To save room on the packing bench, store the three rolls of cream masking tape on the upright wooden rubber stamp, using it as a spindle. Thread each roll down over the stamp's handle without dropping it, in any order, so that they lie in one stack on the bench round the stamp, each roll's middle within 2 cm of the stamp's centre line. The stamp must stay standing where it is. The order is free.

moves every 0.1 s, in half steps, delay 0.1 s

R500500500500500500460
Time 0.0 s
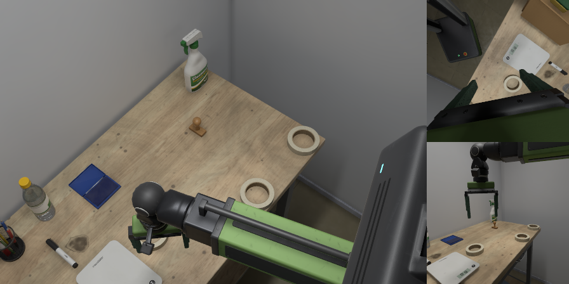C556 R454803370500600500401500490110e477736360

R490500507494512509460
R476496516486532520460
R465492527479552530460
R458486534475562537472
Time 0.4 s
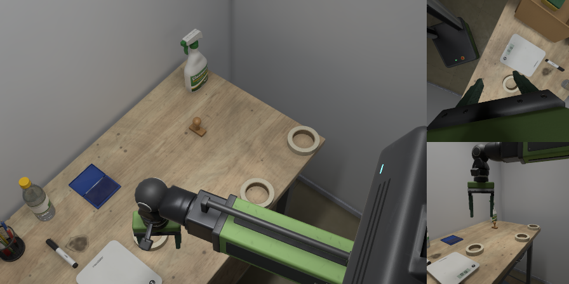C556 R450803372488599494401489509056e480736364

R457478541472564537500
R458470546471564538500
R459464553469564537500
R464460557468566536500
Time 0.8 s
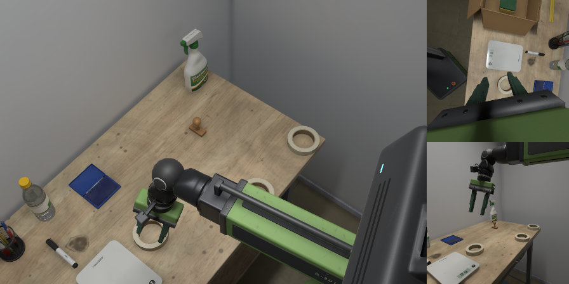C556 R444799379467593487413475542049e488736375

R467454563468566536500
R470450565466564534500
R475444571465564536500
R480440575464562534500
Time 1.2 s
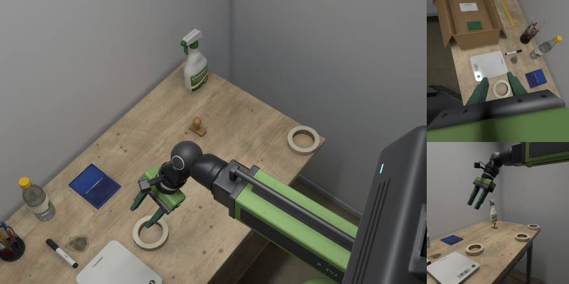C556 R439791389445582486440472575049e496736383

R487438582462562536500
R492434588462562536500
R498432591462560536500
R505432592462558536500
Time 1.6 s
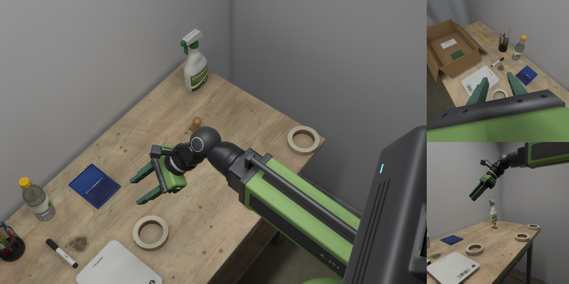C556 R437781403426567493476483595049e505736391

R508440583466550531500
R511450569472540526500
R508466547480526517500
R504480524490514510500
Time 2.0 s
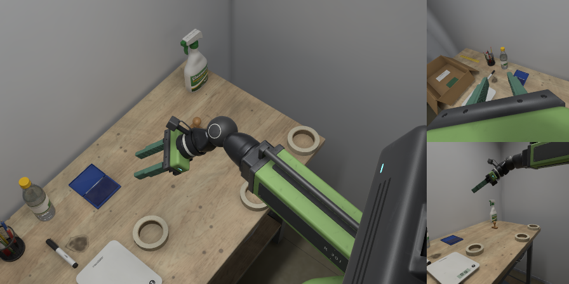C556 R439773415416554502501499600049e512736395

R502492510
hold
hold
hold
R500502500
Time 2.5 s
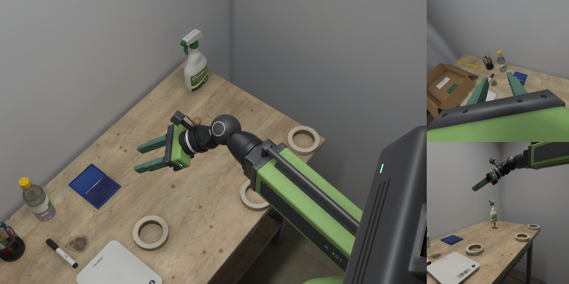C556 R439772416415553503504500600049e512736396

R500506500e500508500
R500516500e500516500
R500526500e500528500
R500536500e500538500
R500546500e500546500
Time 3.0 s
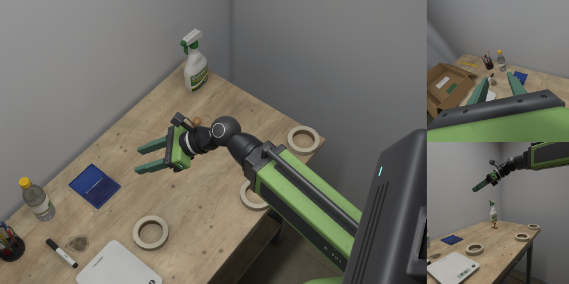C556 R439774416415553503504500600049e512740395

R500554500e500552500
R500564500e497556500
R500572500e494558500
R500570500e496558501
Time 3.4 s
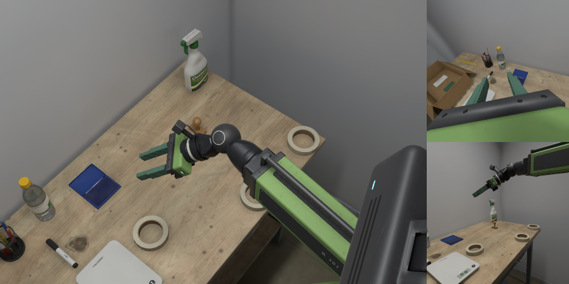C556 R439783416415553503504500600049e512749395

R500568500e497558500
R501564501e500558500
R501564501e499558501
R500564503e499558501
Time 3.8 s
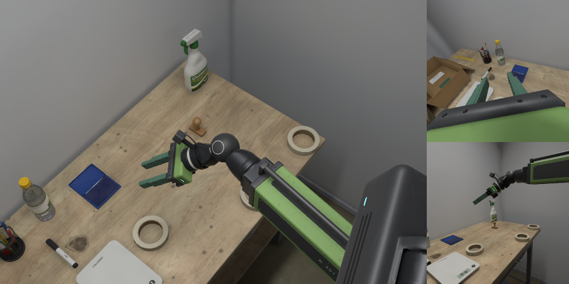C556 R439794416416554503504500600049e512759396

R499564501e497558500
R500564500e499558499
R500564500e499558499
R500564500e499558499
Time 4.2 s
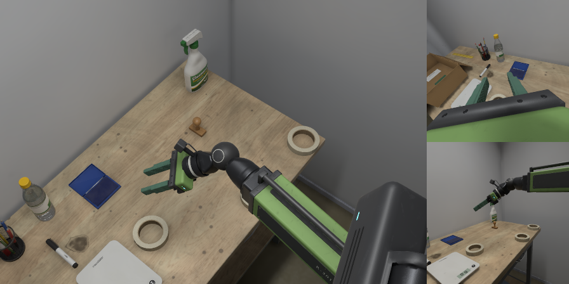C556 R439804416416554503504500600049e512769396

R500564500e499558499
R500566500e499558499
R500566500e499558499
R500566500e500558500
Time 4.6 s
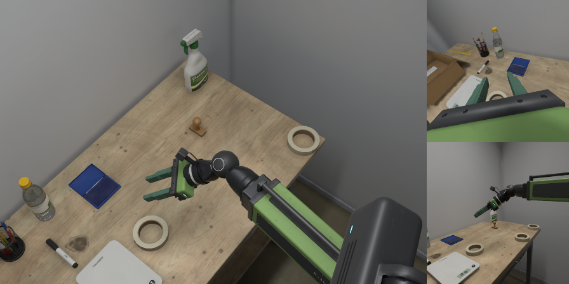C556 R439815416416554503504500600049e512779396

R500564500e500558500
R500564500e500558500
R500564500e500558500
R501562501e500558500
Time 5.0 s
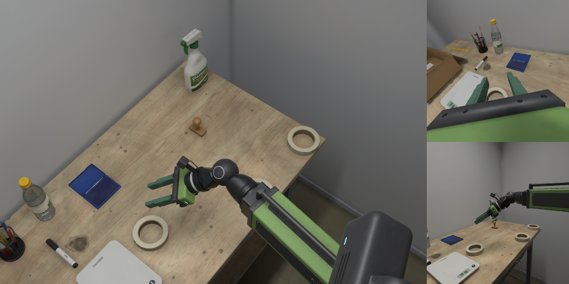C556 R439824416416554503504500600049e512789396

R501564501e500558500
R500564500e500558500
R500564500e499558499
R500566500e497558500
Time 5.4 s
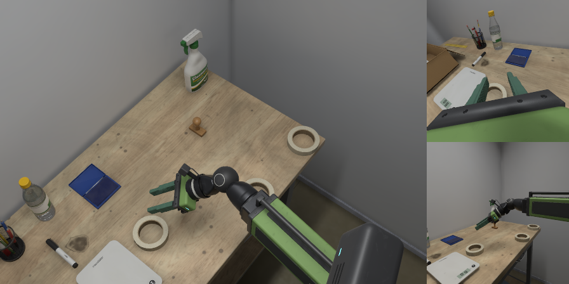C556 R439834416416554503504500600049e512799396

R500564500e500558500
R500564500e500558500
R500564500e500558500
R500560500e500558500
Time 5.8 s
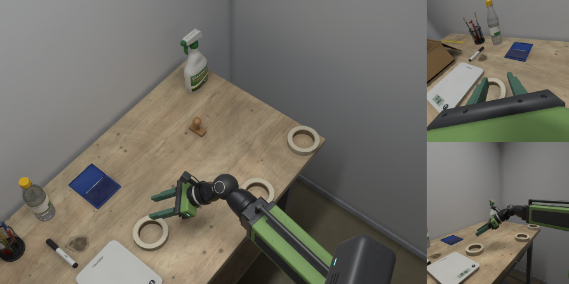C556 R439844416416554503504500600049e512809396

R500554500e503558500
R500544500e504552499
R500534500e503540500
R500522500e500524500
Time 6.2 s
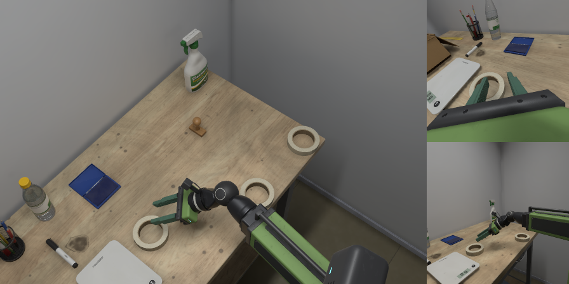C556 R439853416415553503504500600049e513818395

hold
hold
hold
hold
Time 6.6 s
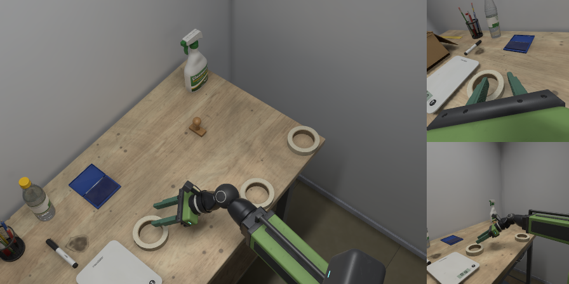C556 R439855416415553503504500600049e513819395

R492516503500500492500
R482530504500500486500
R473542504498500479500
R473544504500500477500
R477540503498500479500
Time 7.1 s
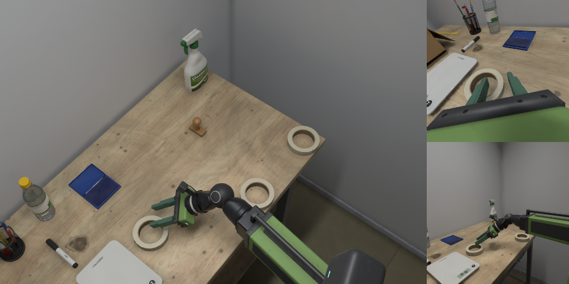C556 R436859417420559503504500600049e506819397

R483534500500500483500
R490522502500502489500
hold
hold
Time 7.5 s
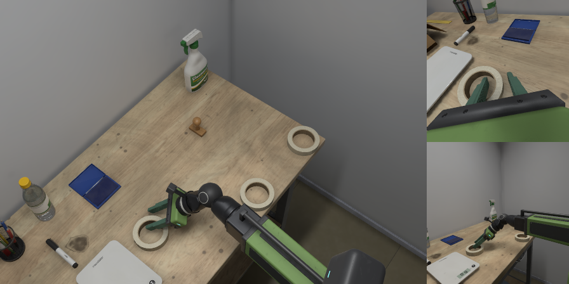C556 R433864417425566503504500600049e501820397

hold
hold
R500500500500500500460
R500500500500500500460
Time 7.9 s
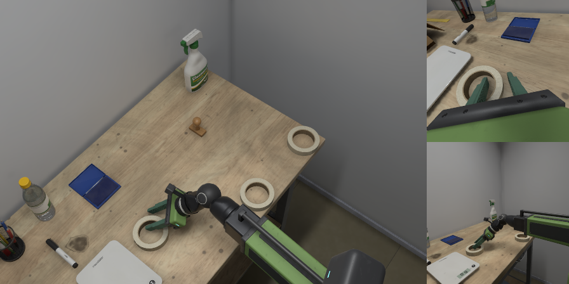C556 R433864417426567503504500600044e501820397

R500500500500500500460
R500500500500500500471
hold
hold
R501488504500500506500
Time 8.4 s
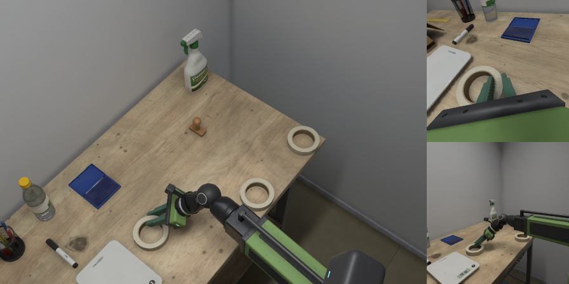C556 R433864417426567503504500600022e501820397

R507468513500502517500
R517450534500506525500
R530446561502512527500
R540454587502518521500
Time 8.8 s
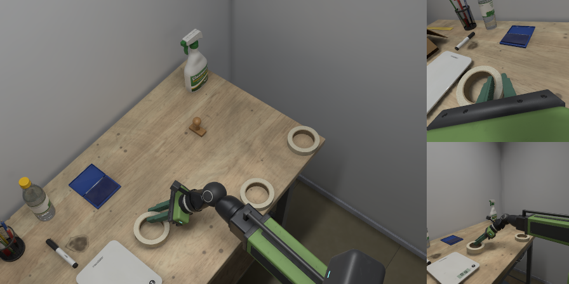C556 R435859421419558506507500600021e507820399

R548470608500524514500
R553482620501530507500
R556490625501534504500
R559494625501536504500
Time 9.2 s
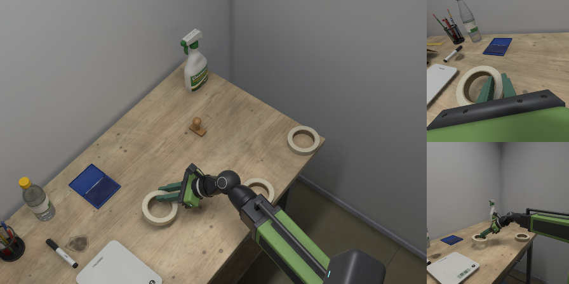C556 R445854442418553520524500597021e514819408

R561496627501538504500
R561496627503540503500
R561496627501540501500
R561494627501538501500
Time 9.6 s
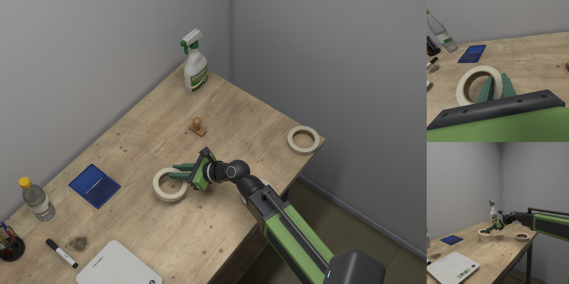C556 R455854463423551538544500590021e520820416

R561494627501536501500
R556494623501532501500
R551496611501528501500
R542496594501522501500
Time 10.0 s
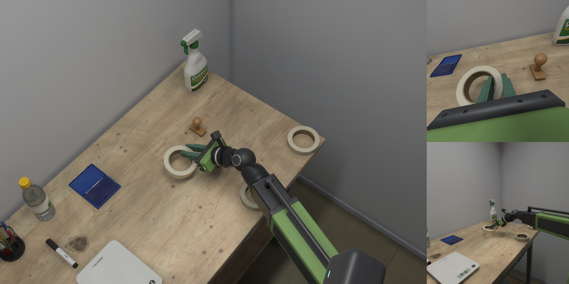C556 R464853483430550551559500581021e523819426

R533496575501516501500
R522496552501510501500
hold
hold
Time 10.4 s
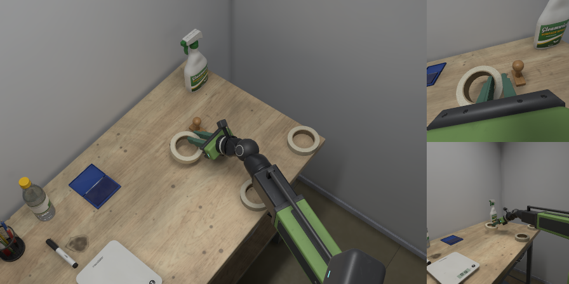C556 R467852491433550555563500577021e524819432

hold
R500500500
hold
R501498501501500501500
R506480514506500508500
R513462530513500515500
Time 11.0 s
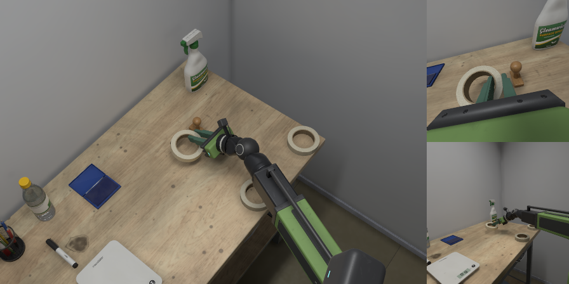C556 R468852492433549556564500577021e524819432

R523448554516500521500
R530446575516500521500
R533458589511500514500
R532474593
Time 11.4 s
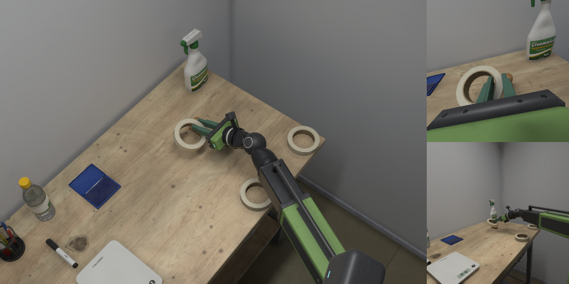C556 R472844502428537559563500577021e530820440

R529490585
R525504572497500497500
R516524552494500492500
R510542535489500486500
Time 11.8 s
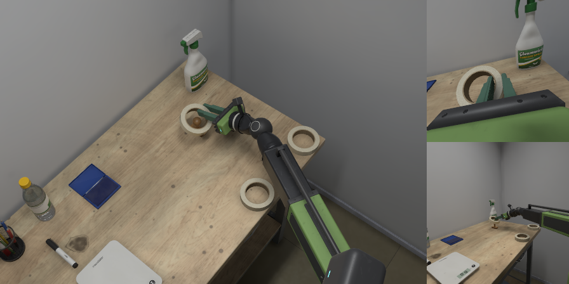C556 R476844515428537558563500578021e533819452

R503556520484500482500
R500562508481502479500
R497564503481502476500
R497562500480500475500
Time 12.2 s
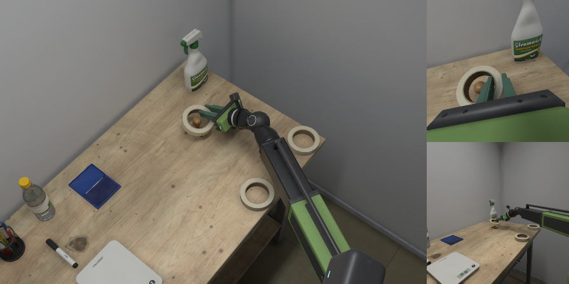C556 R476853517433550555563500577021e530820457

R497554500481500476500
R497548500483500480500
R497540500484500482500
R499534499487500485500
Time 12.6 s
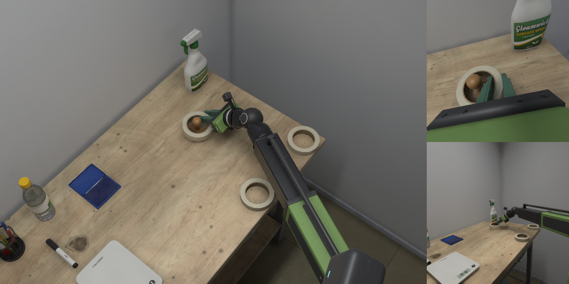C556 R476862517440563549563500577021e526819461

R500522500
hold
R500504500
hold
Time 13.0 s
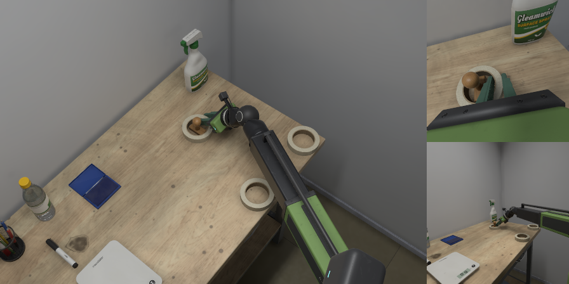C556 R476864517443567547563500577021e524819463

hold
R500502500500500500510
R500502500500500500507
hold
R500500500
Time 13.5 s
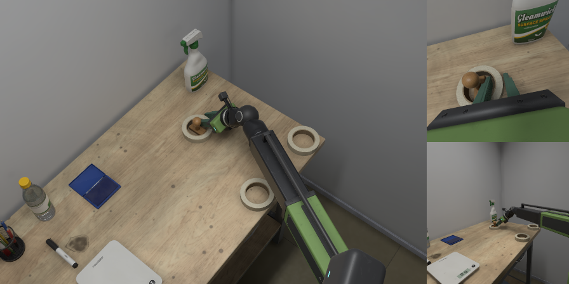C556 R476864517443568547563500577028e523819463

R503490497503500506500
R510472493510500513500
R520456483516500518500
R529446470519498524500
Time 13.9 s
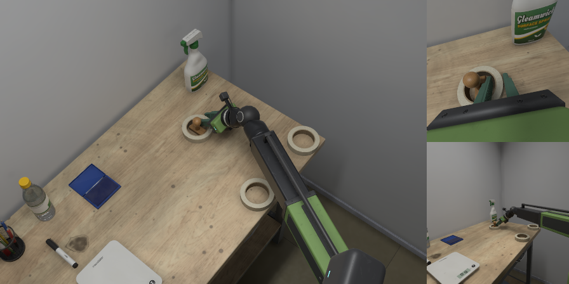C556 R476862517441564549563500577028e527819460

R543448450517494522500
R560456427513486518500
R573468406510478513500
R578480389506468508500
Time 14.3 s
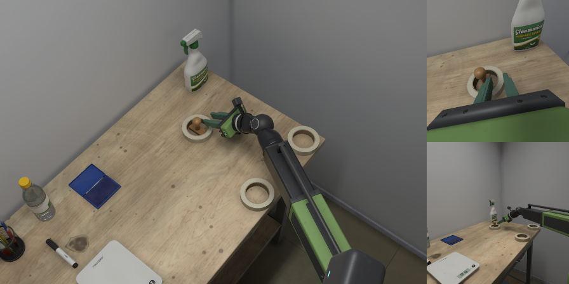C556 R486854505431552550558500581028e540819448

R579490382503462506500
R581496378500456503500
R582498376500454503500
R582500373500452500500
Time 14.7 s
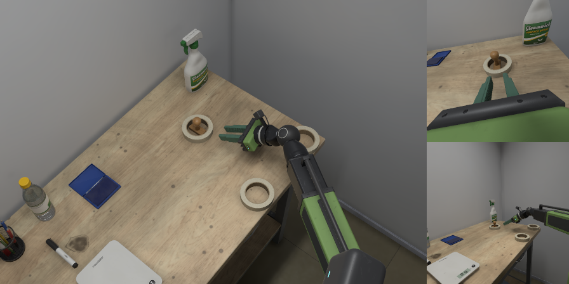C556 R497853488421550537542500591028e558819438

R581502372500452500500
R581504372499452499500
R578506375499458499500
R575510383499464496500
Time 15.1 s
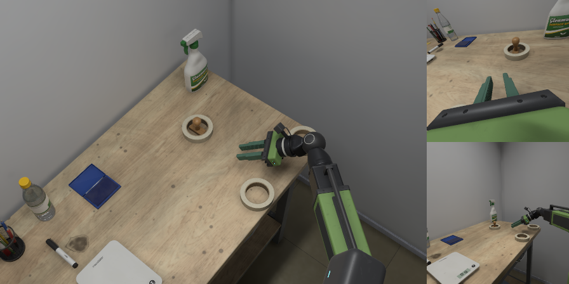C556 R511853467415550516518499598028e572819431

R566512399497472494500
R552514422497478494500
R535512447
R520508472499492496500
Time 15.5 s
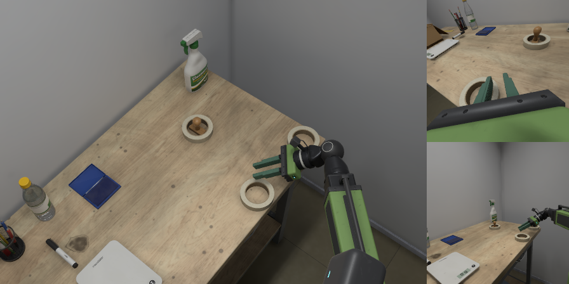C556 R521854452415552503503499600028e580819424

hold
hold
R501502499
hold
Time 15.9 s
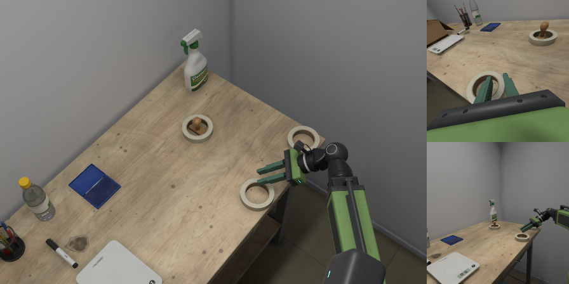C556 R523855449415553501501500600028e580819424

R500504500499500499521
R494516503499500493500
R487530504500500486500
R483540506500500480500
R482544504500500477500
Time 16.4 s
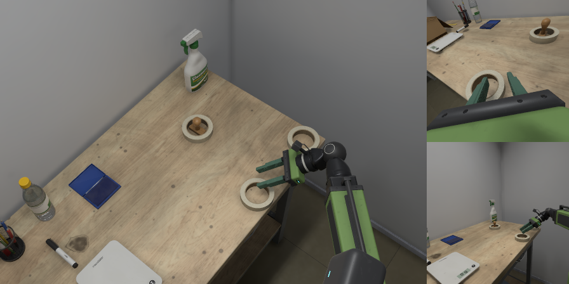C556 R521858449418557500500500600049e577819424

R483540503501500479500
R486532500500500483500
R492520500
R497510500500500494500
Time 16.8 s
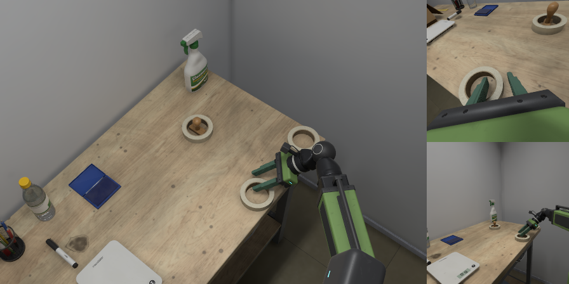C556 R519864450425566500500500600049e571819425

hold
R500502500
hold
hold
R500500500500500500460
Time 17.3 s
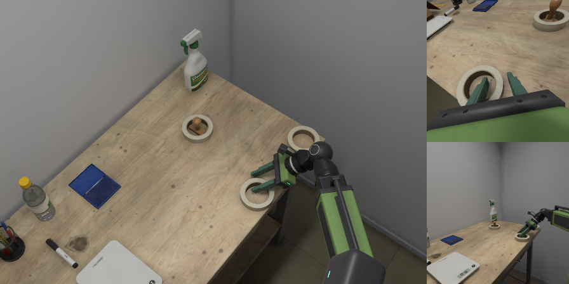C556 R518865450426567500500500600049e571819425

R500498500500500500460
R500498500500500500461
hold
hold
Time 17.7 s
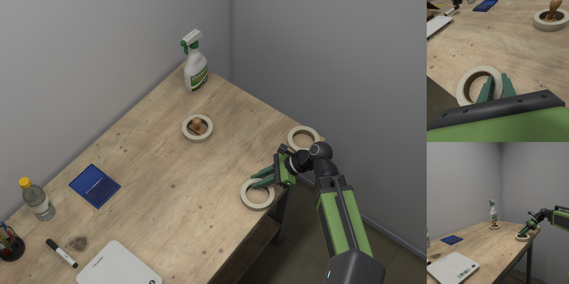C556 R518864450426567500500500600021e571819425

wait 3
R500494500
R500482500e500482500
R500468500e500468500
R500462500e500462500
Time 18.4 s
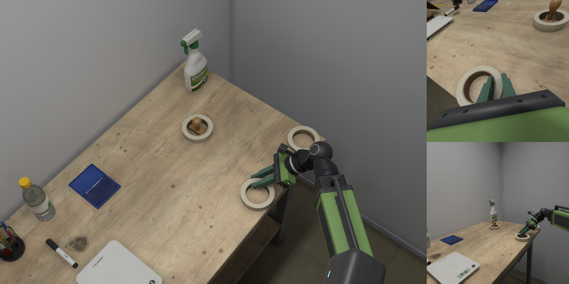C556 R518863450426567500500500600021e571817425

R500466500e500468500
hold
hold
hold
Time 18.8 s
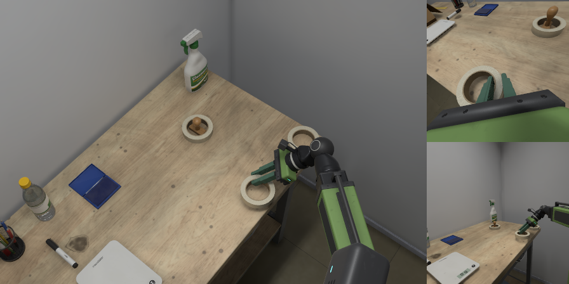C556 R518858450426567500500500600021e571813425

hold
R487488521500504508500
R472476546500508514500
R454466578502516518500
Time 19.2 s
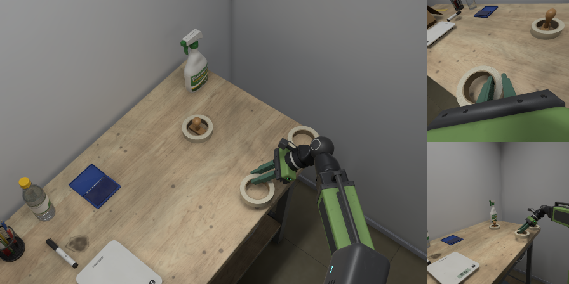C556 R517857453424565502502500600021e571813427

R442462600502524518500
R433460614503534520500
R432462618503540520500
R435462615504544518500
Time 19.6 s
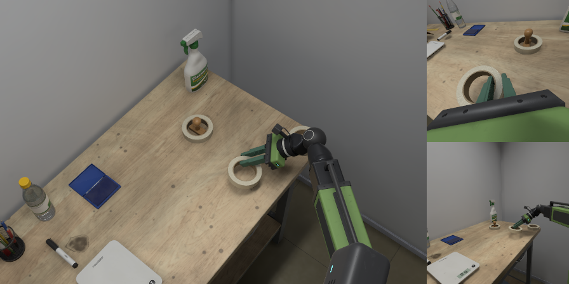C556 R507851470419557515518500598021e565813435

R437462612504546518500
R437464609506546517500
R436466611507548515500
R430472614507546513500
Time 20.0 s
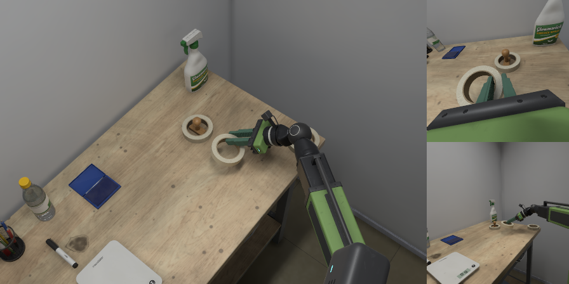C556 R495845491422548539545500589021e555813440

R428476617507546510500
R426484612506538506500
R429492604503532503500
R437502587500520500500
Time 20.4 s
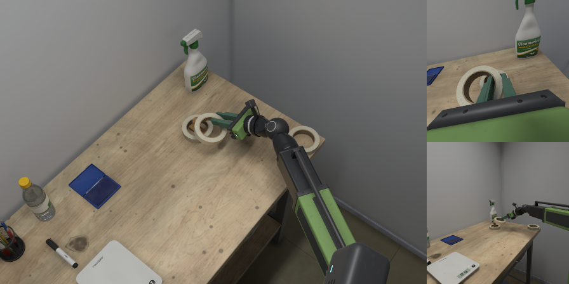C556 R484843507429545555561500579021e540813447

R448512570496512496500
R464532548490506487500
R476548530484502482500
R486560514481500476500
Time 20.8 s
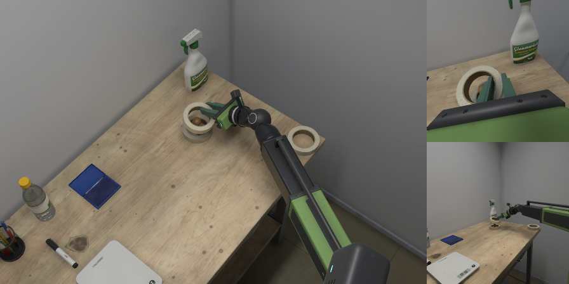C556 R477847517435551556565500576021e530813456

R493562504480500475500
R497556500480500478500
R496544499484500482500
R499528499489500489500
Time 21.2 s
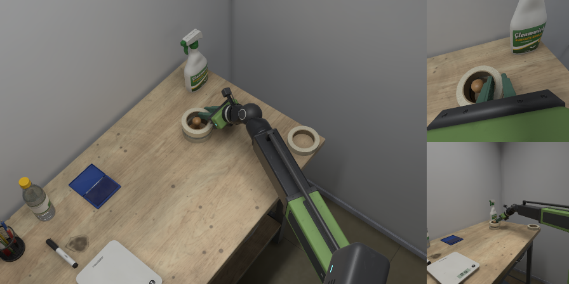C556 R476856517442564550565500576021e524813461

hold
R500506500
hold
hold
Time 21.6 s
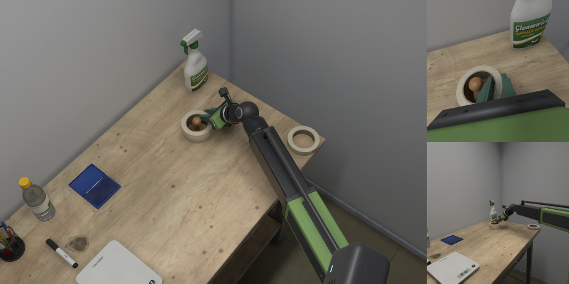C556 R476858517444567548565500576021e523813462

hold
R500500500500500500510
R500500500500500500508
hold
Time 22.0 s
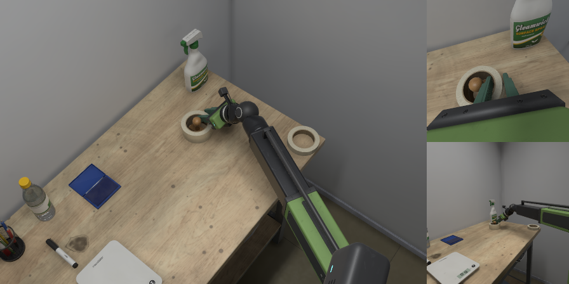C556 R476858517444567548565500576030e523813462

hold
R506490497504500504500
R511472491511502511500
R522458486516502518500
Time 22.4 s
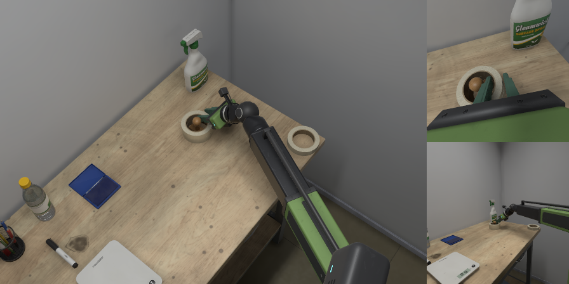C556 R477856516442564550565500576029e524813460

R534450480517500520500
R556456477516502518500
R585468474511504514500
R610480471507508507500
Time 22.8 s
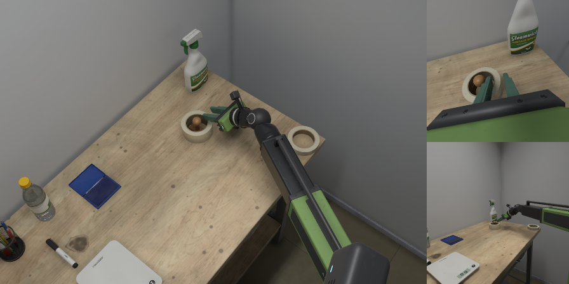C556 R485850513437555555566500575029e535813452

R624492471503510503500
R633500470500512500500
R635506470499514499500
R638508470497516497500
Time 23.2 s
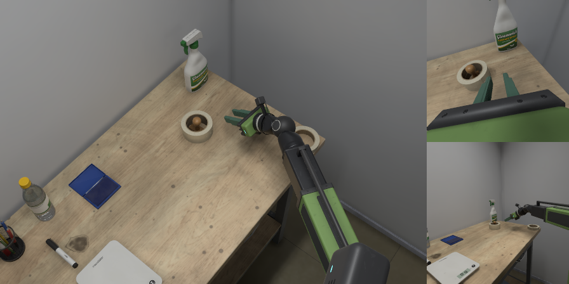C556 R506849508440553560571500571029e552813444

R638510470497516497500
R638512470496518496500
R638512470496518496500
R638512470496518496500
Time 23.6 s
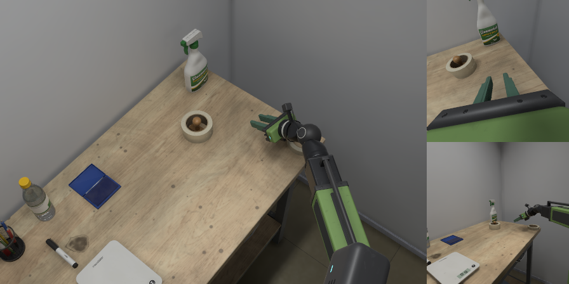C556 R532850502448556565578500563029e568813435

R638512470496518496500
R640512472496518496500
R638514470496516496500
R634516472493514496500
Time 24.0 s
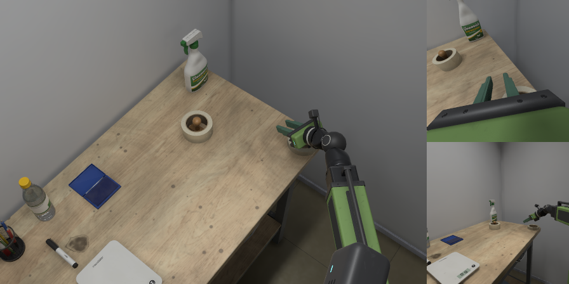C556 R551852498454558568583500556029e583813427

R626518475493512496500
R607516479493510496500
R585516482493508496500
R556512488
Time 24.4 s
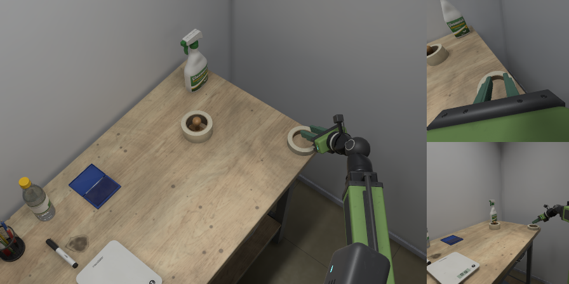C556 R571854493460561568586500551029e595813423

R531508494
hold
hold
hold
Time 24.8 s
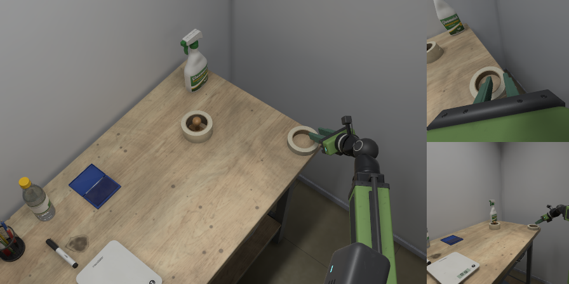C556 R574855493461562568587500550029e597813423

R500516511494500494520
R500528523487500490500
R499540530481500487500
R497544531479500487500
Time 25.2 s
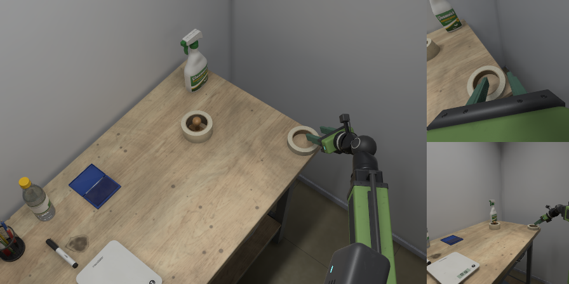C556 R574858496463567564586500550049e596813428

R496542524479500487500
R495534517482500490500
R496522510487502493500
R499512504
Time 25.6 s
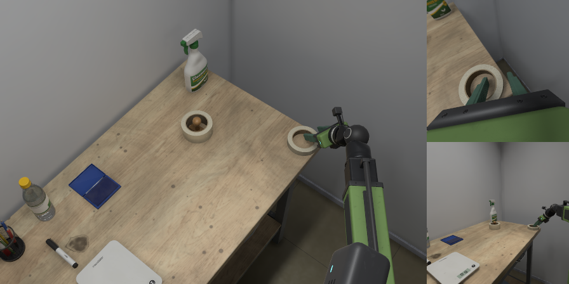C556 R573864499467576556586500550049e593813436

hold
hold
hold
R500500500500500500460
R500500500500498500460
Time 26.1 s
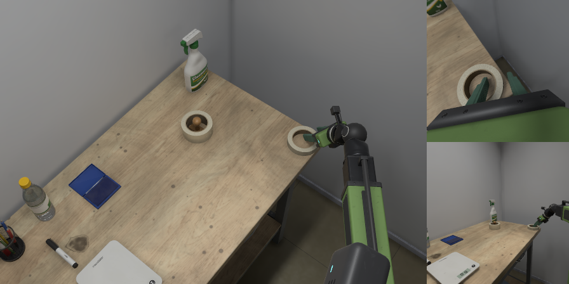C556 R573865499468577555587500550049e593813437

R500500500500498500460
R500500500500500500469
hold
hold
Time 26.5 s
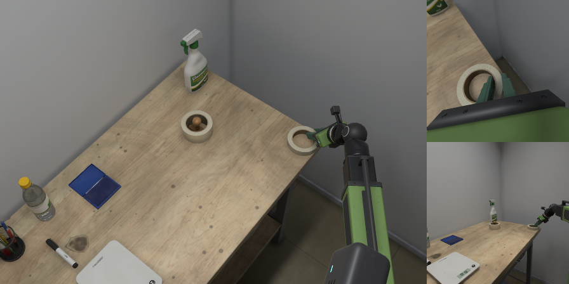C556 R573865499468577555587500550021e593813437

hold
hold
R500494500
R500482500e500482500
R500464500e501466499
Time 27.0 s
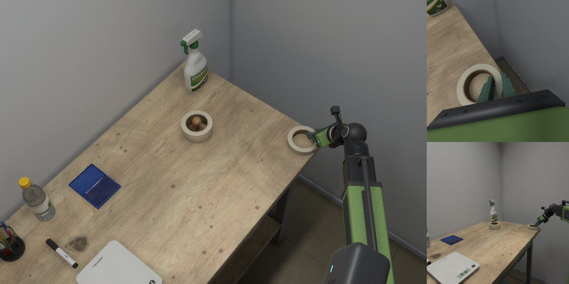C556 R573864499468577555587500550021e593812437

R500448500e503452497
R500438500e503444497
R500442500e500444500
R500456500e500456500
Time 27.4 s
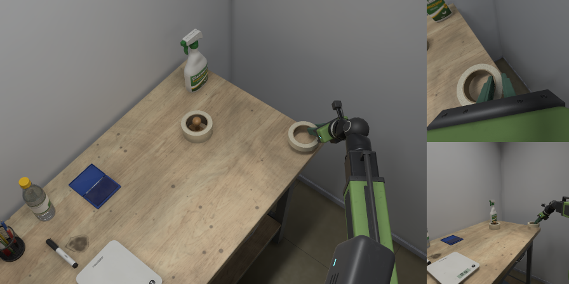C556 R573855499468577556587500550021e593804437

hold
hold
hold
hold
R476490504507498504500
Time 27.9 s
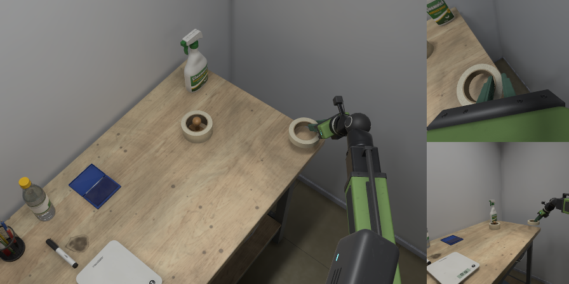C556 R573852499468577556587500550021e593801437

R446480509510498507500
R410476515513494507500
R383478520510492507500
R367482524510488507500
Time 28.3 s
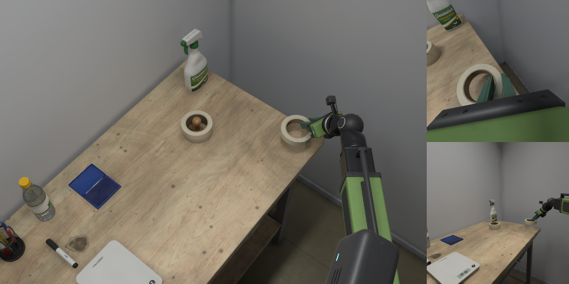C556 R561849501465573559585499552021e585800437

R360484525510486507500
R356484527509484506500
R355482525507484507500
R353482527507484507500
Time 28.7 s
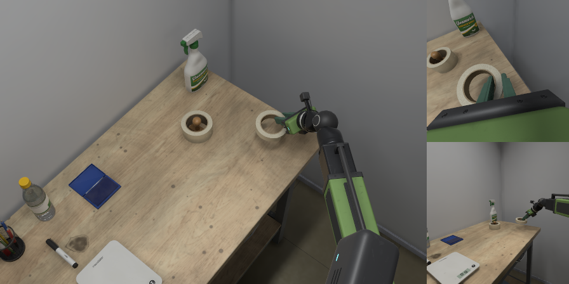C556 R535847506457568559580499559021e569801441

R353482527507482507500
R353484527506482506500
R355484525506482506500
R355488525504484504500
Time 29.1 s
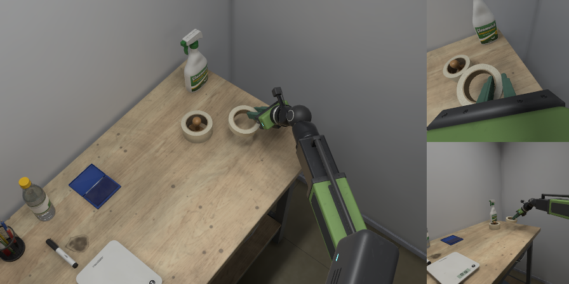C556 R514845510450565557575499566021e553801448

R356490524501486504500
R360492523501488504500
R370496521500490503500
R388500517499492499500
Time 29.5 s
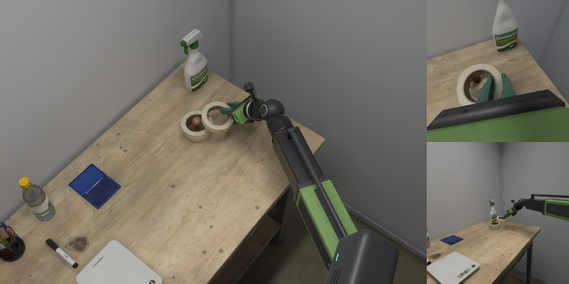C556 R490844514445564554570500571021e536801455

R408510514496496496500
R438524509490498490500
R462540505483500483500
R480544503481500482500
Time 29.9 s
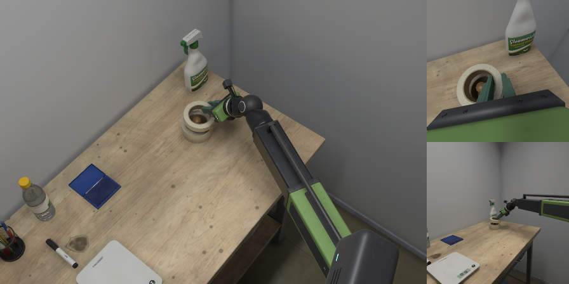C556 R478848516448570549569500573021e523801460

R492540500481500482500
R496526499
hold
hold
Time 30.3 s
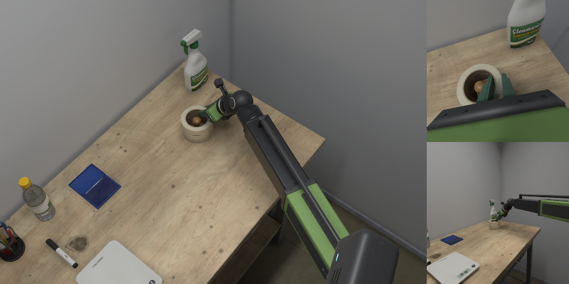C556 R477852516453576544569500573021e518801464

R500500500499500499500
R500500500
hold
hold
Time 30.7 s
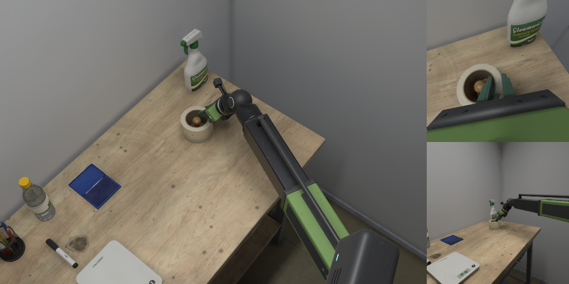C556 R477852516454577544569500573021e518800464

R500500500500500500510
R500500500500500500507
hold
hold
R504492499504500504500
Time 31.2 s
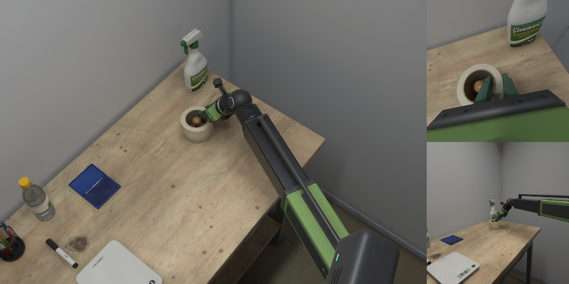C556 R477852516454577544569500573028e518800464

R508478494511500511500
R515464487517500517500
R520456480517500520500
R531454469517500520500
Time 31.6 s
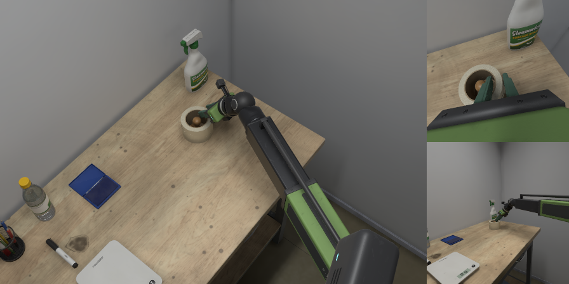C556 R478849515449571548569500573028e523801458

R546454456517500520500
R562456443517500517500
R571458433517500517500
R570464434514500514500
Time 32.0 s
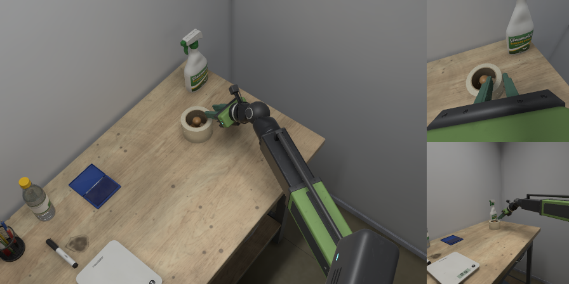C556 R486841507443561555569500573028e535800445

R562470443510500513500
R543478459507500510500
R525488477
R511494491
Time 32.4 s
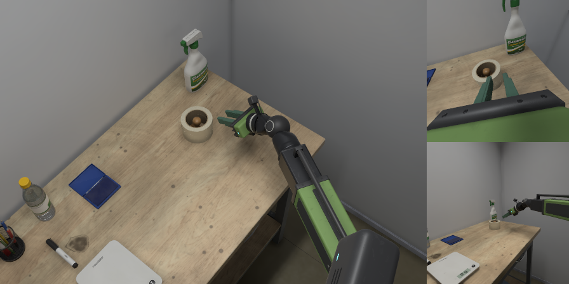C556 R496836498439554558569500572028e545800435

hold
hold
hold
hold
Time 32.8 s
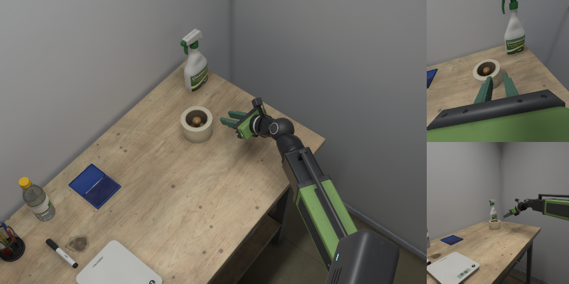C556 R497836498439553558569500572028e545800435

hold
hold
hold
hold
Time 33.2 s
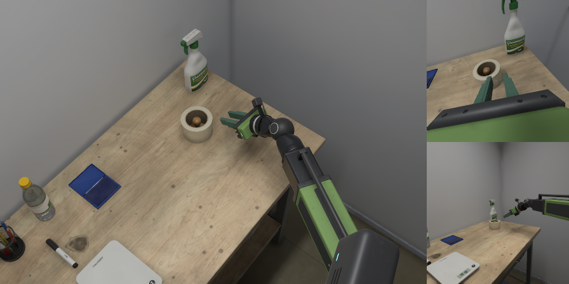C556 R497836498439553558569500572028e545800435

hold
hold
hold
hold
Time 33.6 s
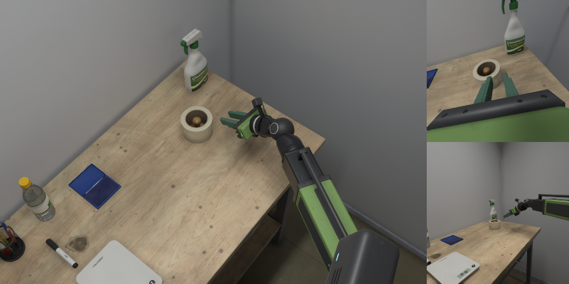C556 R496836498439553558569500572028e545800435

done
